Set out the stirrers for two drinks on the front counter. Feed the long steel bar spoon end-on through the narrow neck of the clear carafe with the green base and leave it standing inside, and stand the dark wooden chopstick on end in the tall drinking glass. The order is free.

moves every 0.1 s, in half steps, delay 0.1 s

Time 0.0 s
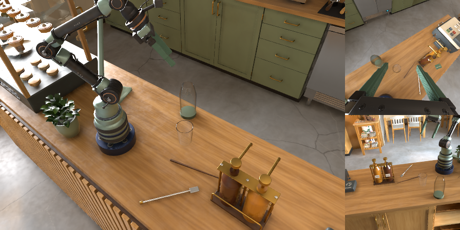C546 R492624436558582497514487402080

hold
R500508498
R501520494500502502500
R503542484501506506500
R506568475501510513500
R508590465502514519500
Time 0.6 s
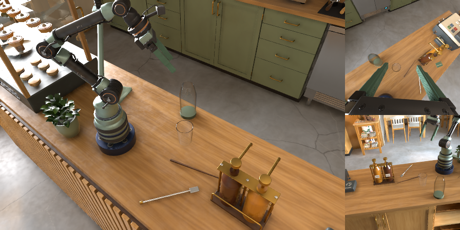C546 R493631434555584495511488401080

R514602456503516523486
R521608449503516523500
R527608442505518524473
R530604439505518524500
R534602440506516522487
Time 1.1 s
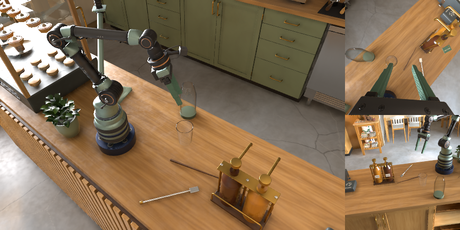C546 R498660421533594492498492400053

R532604439504514517500
R527606440503512513486
R513612450502512509500
R494616462501510504500
R476616476498508498500
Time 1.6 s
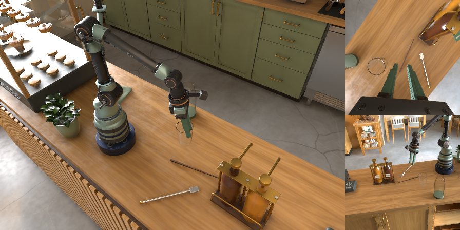C546 R504690407518598493486495401026

R466614488497508493500
R466606497497506493500
R471594500497502495500
R482570500
R492544500498500498500
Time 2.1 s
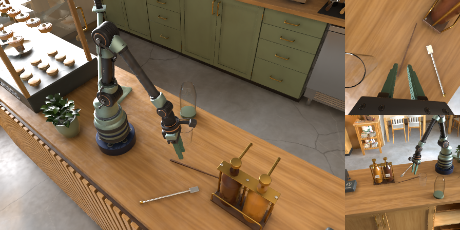C546 R496719406521597490481494402026

R498522500
R500510500
hold
hold
hold
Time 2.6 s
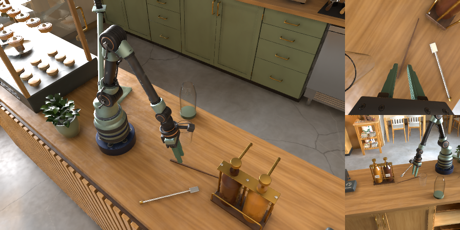C546 R496724406522597490481494402026

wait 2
R500510498
R498520498
R498528498500502500500
R498532498
R498528500
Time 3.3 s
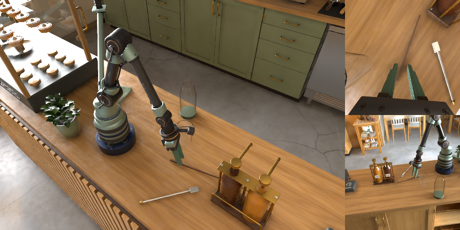C546 R496729405522597489480494402026

R498520500
R500510500
hold
hold
R500500500500500500474
hold
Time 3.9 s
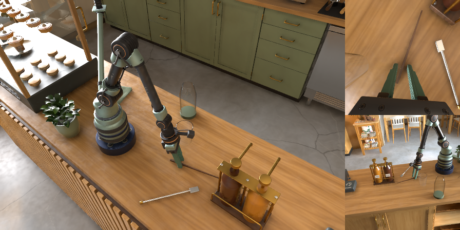C546 R496732405522597489480494402026

hold
hold
hold
hold
R500498498501502504509
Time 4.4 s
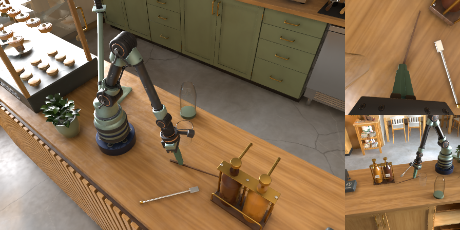C546 R496731405522597489480494402000

R500490498505504507526
R500488498506506510500
R500492498508508512500
R500494498
R500496500502502502500
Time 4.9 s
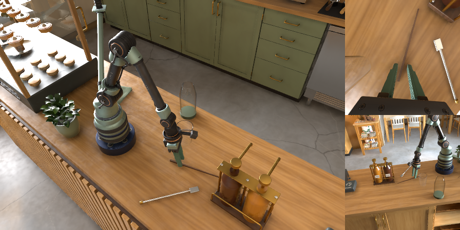C546 R496729405514599493475497403026

hold
hold
hold
R498510500
R498520500
R498520502
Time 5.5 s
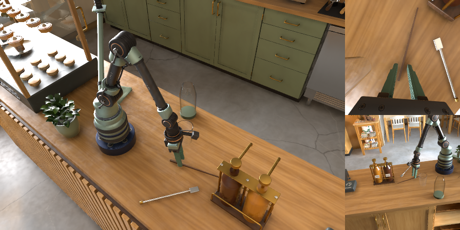C546 R496730405513599494475497403026

R498514502
hold
R500502500
hold
R500502500500500500474
hold
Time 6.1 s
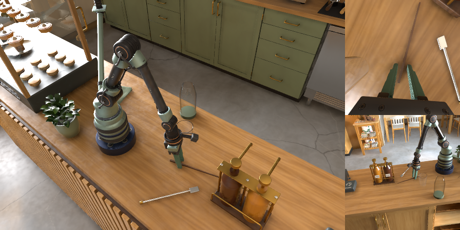C546 R495733405513599494475497403026

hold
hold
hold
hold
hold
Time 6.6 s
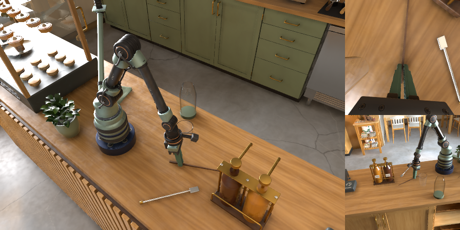C546 R495733405513599494475497403006

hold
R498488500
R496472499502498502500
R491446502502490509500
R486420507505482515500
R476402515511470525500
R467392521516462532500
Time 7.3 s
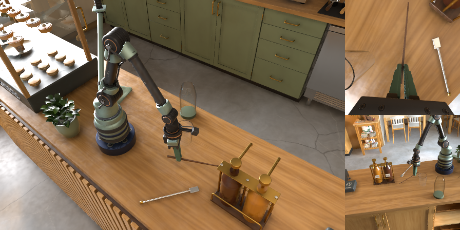C546 R493719406506600497485498401007

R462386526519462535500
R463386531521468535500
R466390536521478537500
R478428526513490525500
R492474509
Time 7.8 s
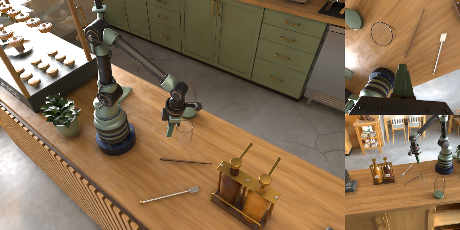C546 R483689414474596511511514402000

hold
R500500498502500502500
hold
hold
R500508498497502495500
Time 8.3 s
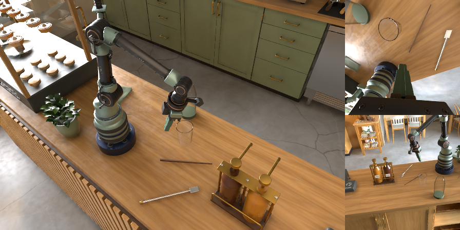C546 R483687414471595512511516402000

R503518497494504489500
R506526493489506477500
R510532490483506466510
R522540484479510457507
R534548475478512452517
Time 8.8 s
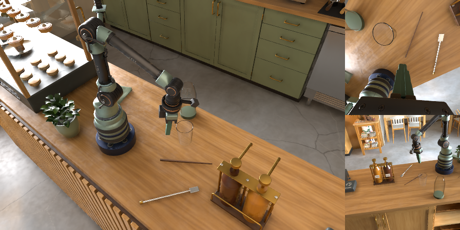C546 R485694412493600503508504400006

R548560465486514468500
R551572464496516491522
R514580483505516507500
R471578504508516512500
R450566516504512509500
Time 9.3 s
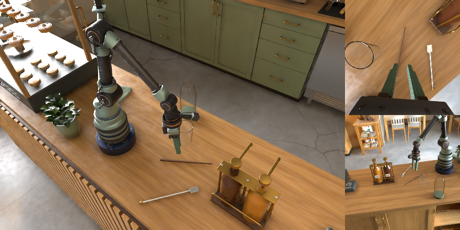C546 R493711406508600496495497400026

R451552518502508502500
R468538514
R487524505
R496512501
R498506500
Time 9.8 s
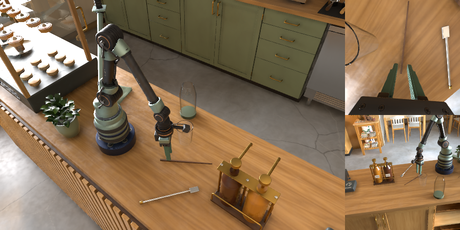C546 R483724409504600498489498401026

R500502500
hold
hold
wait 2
R500514500
R500528500
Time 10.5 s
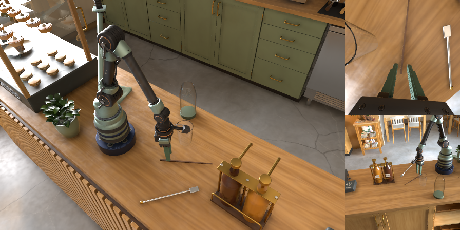C546 R483725409504600498489498401026

R500530502
R502528502
R502524500
R500516500
R500508500
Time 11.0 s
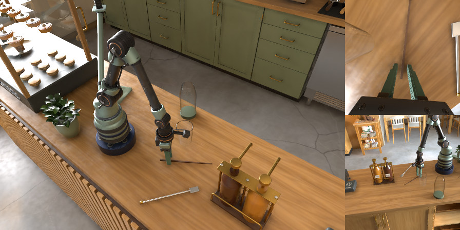C546 R483732410504600498489499401026

R500504500
R500504500500502500474
hold
R500504498500500500500
hold
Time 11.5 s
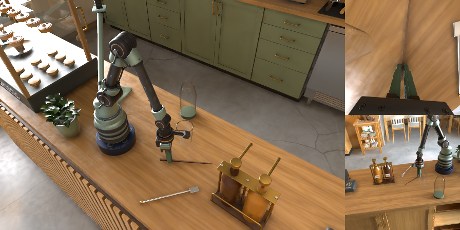C546 R484733410504600498488499401006

hold
hold
R498492498
R500474498502498502500
R502446500506498511500
R507422504511496523500
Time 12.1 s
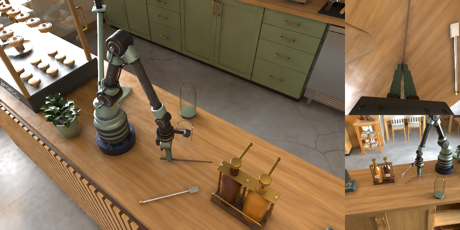C546 R484727410500600500489500401006

R509406508517492534500
R506398510522490542500
R501390513522486542500
R490384518523482538500
R478382524519482533500
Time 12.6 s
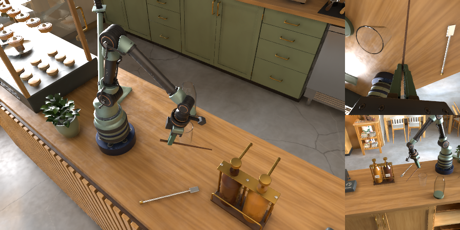C546 R484698413465593515498515401006

R469384528516484528500
R465388539512490531500
R461394549506496540500
R464414552500500547500
R472436551491502549500
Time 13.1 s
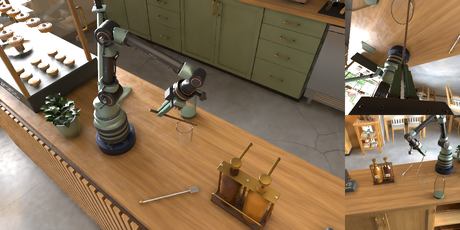C546 R475669425436575518499523403006

R481464539489502541500
R489490520493502525500
R494502507497502512500
hold
R500502502500500502500
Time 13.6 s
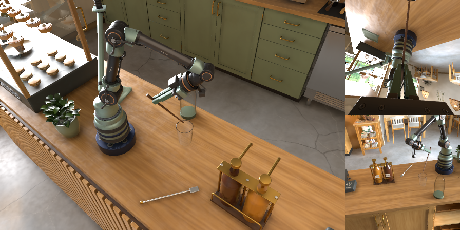C546 R472665430422561515494515401006

hold
R500500500
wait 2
R506510499500500502500
R511522498501500504500
R516538499501498506500
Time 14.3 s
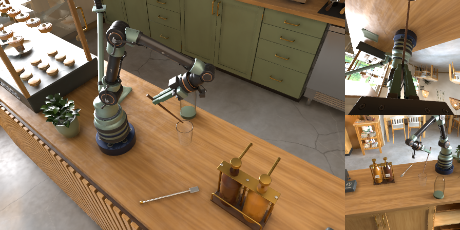C546 R473666430421560515493515401006

R525552499502498509500
R533562499503498513500
R537568498503498515500
R535566499501498513500
R531558499502498511500
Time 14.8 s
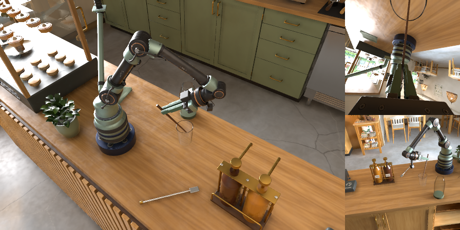C546 R482682430414549514493517402006

R523542499502498509500
R513526499
R506510499500500500500
R502502500
hold
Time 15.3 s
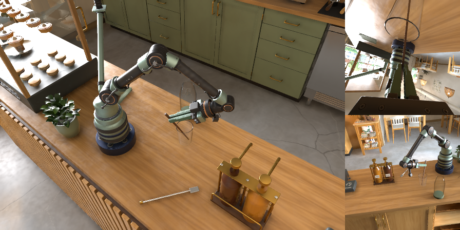C546 R486690430411544514493517402006

hold
R500500500500500500521
hold
hold
hold
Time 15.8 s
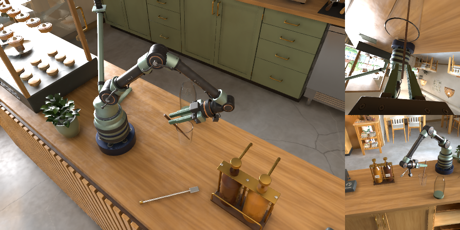C546 R486690430411544513494517402027

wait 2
R509492498
R516482493501500494500
R522478482503502478500
R522480472505502460500
R513490466504502446500
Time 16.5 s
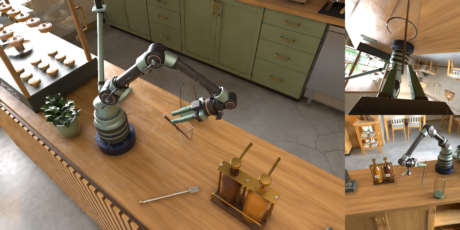C546 R490687427417554515495519402027

R505500460501500437500
R499508459498498432500
R493514458492496431500
R489518455488494434500
R488522450483494435500
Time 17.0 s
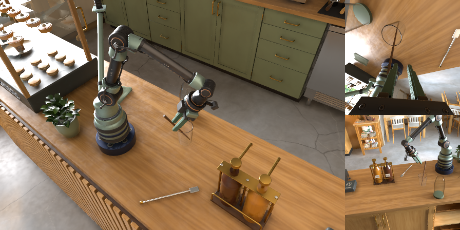C546 R490689415464592513509517402027

R484530441477494438500
R480536432472494443500
R473544418474496460500
R467548405480498479500
R461550397490498498500
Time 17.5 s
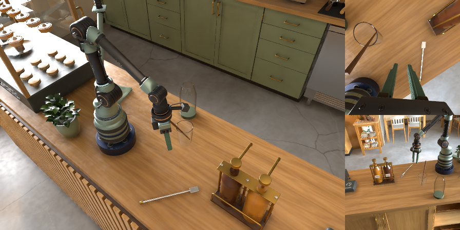C546 R484699396512599491516489402027

R455552396500496510500
R450556399507494514500
R451562407509492514500
R460568430508492510500
R473568455507494506500
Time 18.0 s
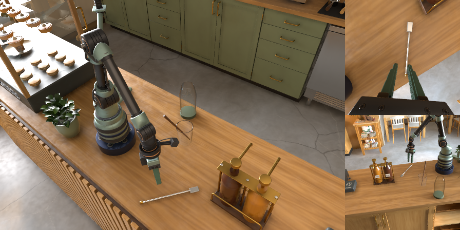C546 R473714370504600494522493403027

R487552477503496503500
R496532491
R498516498
R500508500
hold
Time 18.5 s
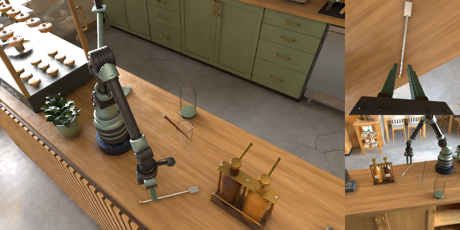C546 R470724366502600496525496403027

hold
hold
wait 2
R500516500
R500530500
R500532500
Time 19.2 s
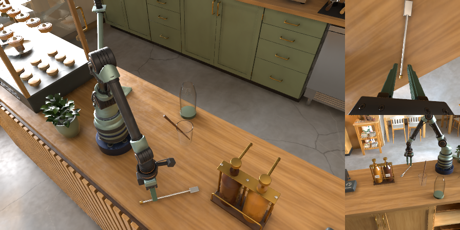C546 R470726366502600496525496403027

R500530500
R500524500500502500500
R500514500
R500506500500500500500
hold
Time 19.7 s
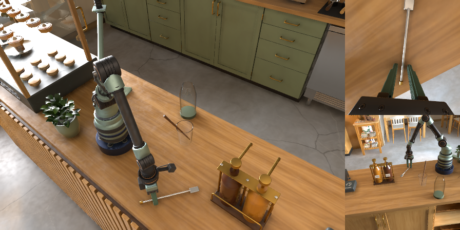C546 R470733366502600496524496403027

hold
R500500500500500500474
hold
hold
hold
hold
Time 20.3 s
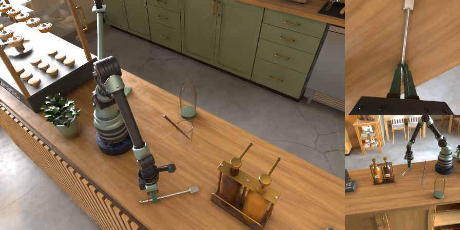C546 R470733366502600497524496403006

hold
R507496506
R515492514
R527494524
R540498531
R544500534500500500500
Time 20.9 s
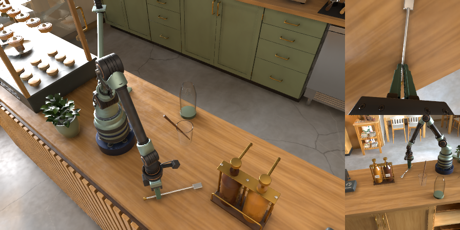C546 R475732370502600497524496403006

R542502534
R528504522500500500500
R514506509500500500520
R505504503
hold
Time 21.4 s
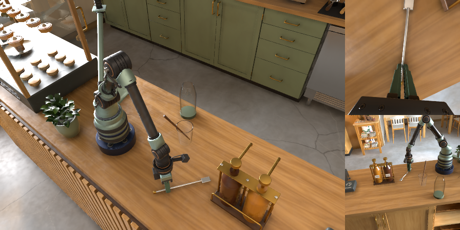C546 R482733376503600497524497403008

hold
hold
hold
R488490497
R475482494
R459478491
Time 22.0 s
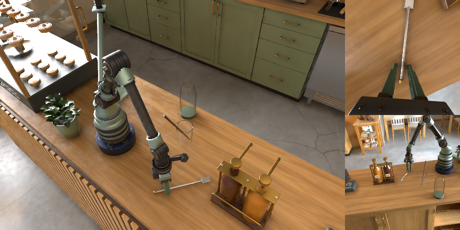C546 R481731376503600497524497403026

R449480489
R457486489
R471492494
R482496496
R492500498
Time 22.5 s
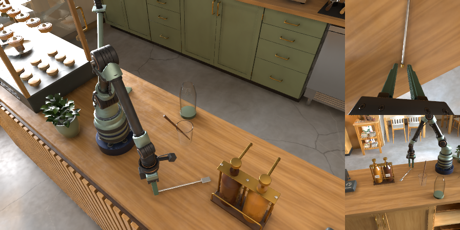C546 R470727373502600497524496403026

R498500500500500500500
hold
R500500498
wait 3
R498512500
R498524500500498500500
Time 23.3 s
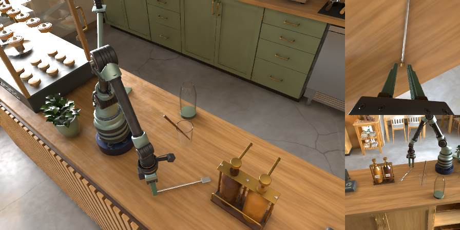C546 R470728373502600497524496403026

R500526500
R500520500
R500512500
hold
hold
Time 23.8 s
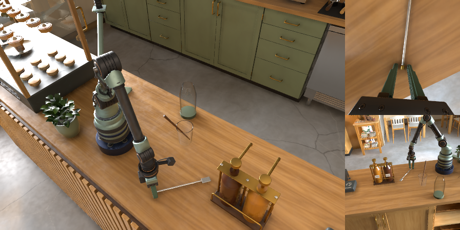C546 R470733373502600497525496403026

R500500500500500500474
hold
hold
hold
hold
hold
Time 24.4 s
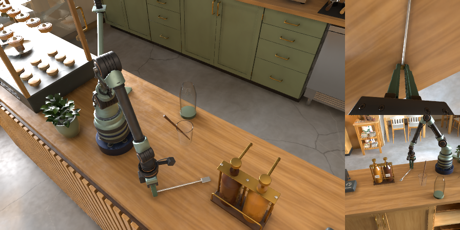C546 R470733373502600497525496403011

hold
hold
R500488500500500500509
R502474500498500500500
R504452501497498497500
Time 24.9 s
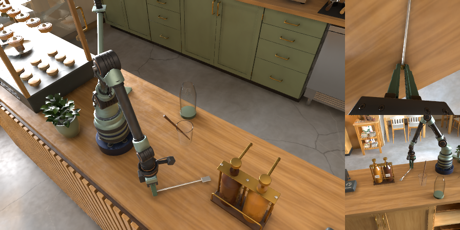C546 R470730373503600496525496403011

R510430502497498497509
R518418504497496497509
R525414506495494497509
R535412508495492495500
R543416511495490495500
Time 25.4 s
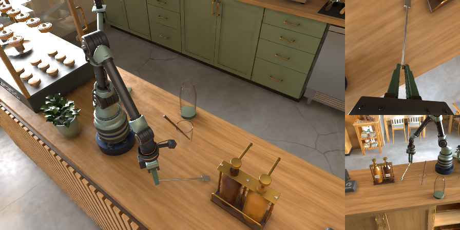C546 R475708374507599492529490405012

R552422513495488495500
R558426515497486495500
R560436515497482497500
R556448516497482497500
R544464514497484497500
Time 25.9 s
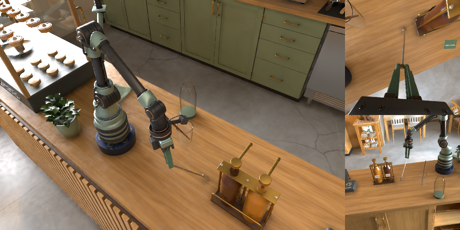C546 R488690378511599489541486410012

R529480508497488497500
R516492503
hold
hold
hold
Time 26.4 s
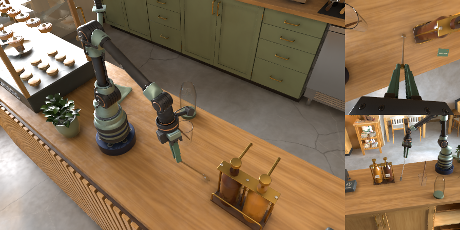C546 R494686379514598488547483413012

R500500500500500500490
hold
hold
hold
hold
R500488502500498500500
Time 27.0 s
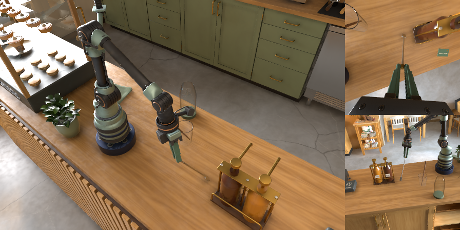C546 R494686379514598488547483413011

R501472506498494500500
R506452518496482499500
R513434534494468499500
R519424555490446500500
R525420575486428499500
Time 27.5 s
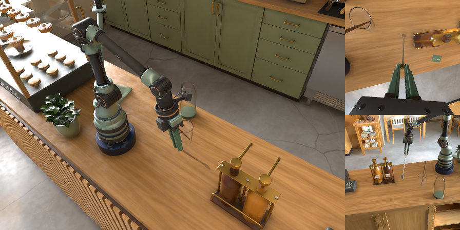C546 R496672386517598487568479430011

R529420584484420499500
R530422590484416499500
R531424595484416501500
R533424595484416499500
R530426597482416498500
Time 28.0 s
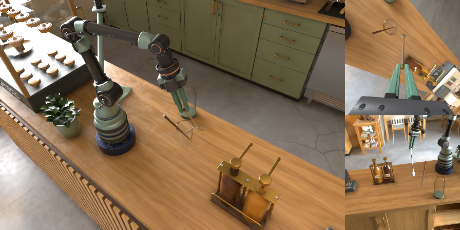C546 R502652407527596489596472494011

R528428598482416498500
R527432602484416501500
R526436608484416501500
R523444611484416499500
R520450615482416496500
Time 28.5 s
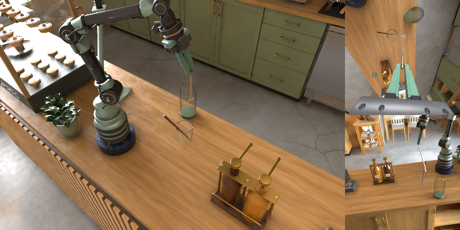C546 R509632436534594498563478574011

R517458618482414496500
R514466624482414496500
R511474627482416496500
R509482627485418495500
R506492614487428493500
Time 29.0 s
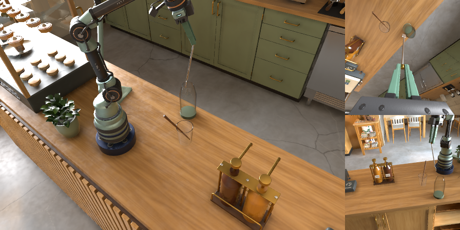C546 R512623467534593510489493599011

R504500597489442494500
R502508566493462496500
R500512539496478499500
R500508520
R500504508500496500500
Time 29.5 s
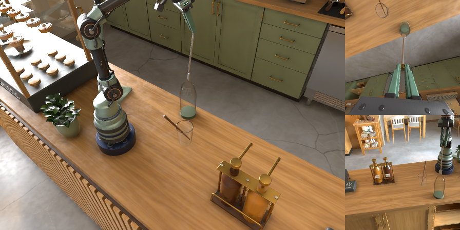C546 R512624482533593515458500591011

hold
hold
hold
R500514500
R500528500
R498542500
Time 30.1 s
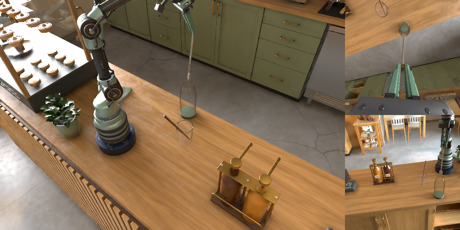C546 R512625482533593515457500590011

R496554499
R496562499500500502500
R498568500
R500578500499500504500
R500586500497500503500
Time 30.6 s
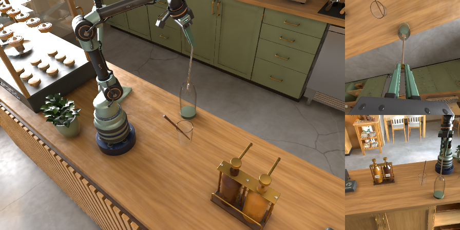C546 R512641482532593515457500590011

R500592500497500505500
R500592500497500505500
R500584500
R498572500499500504500
R498550500
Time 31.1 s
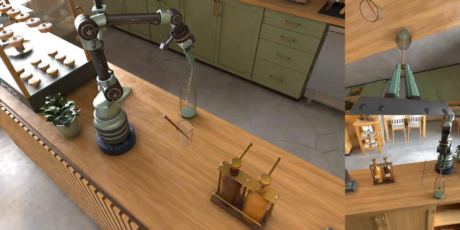C546 R512667482528595513457500590011

R500530500
hold
R500502500
R500500500
hold
R500500500500500500515
hold
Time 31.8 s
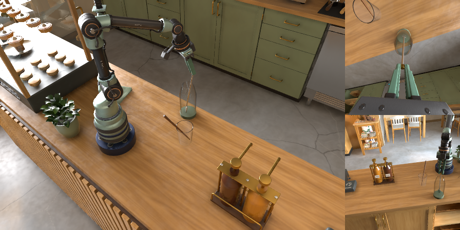C546 R511673482527595513457500590011

hold
hold
hold
hold
hold
R498490498
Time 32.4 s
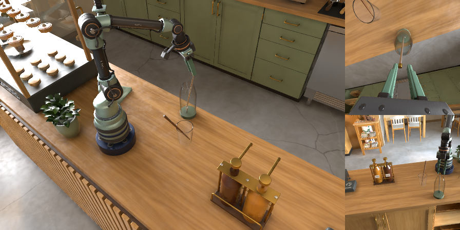C546 R512673482527595513457500590026

R497478497
R493460496
R489442496500500500517
R483422492
R477412491500500502522
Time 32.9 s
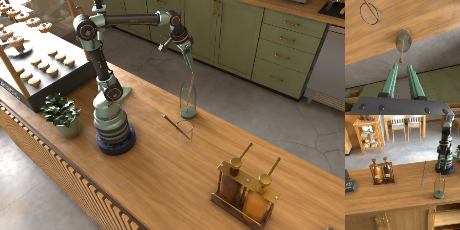C546 R509660481527595513457500590034

R479420491
R483436492
R489454494
R495472497
R498488500
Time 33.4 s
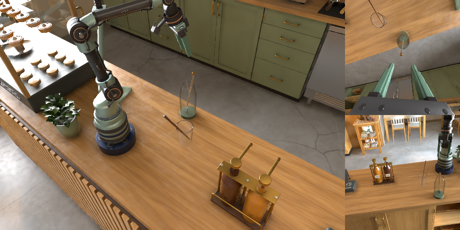C546 R505644479527596513457500590048

hold
hold
hold
hold
hold
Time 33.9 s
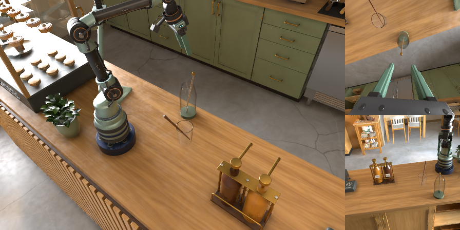C546 R505644479527596513457500590048

hold
hold
hold
hold
hold
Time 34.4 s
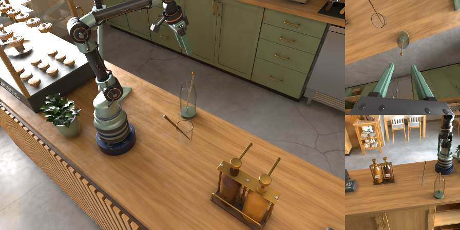C546 R505644479527596513457500590048

done
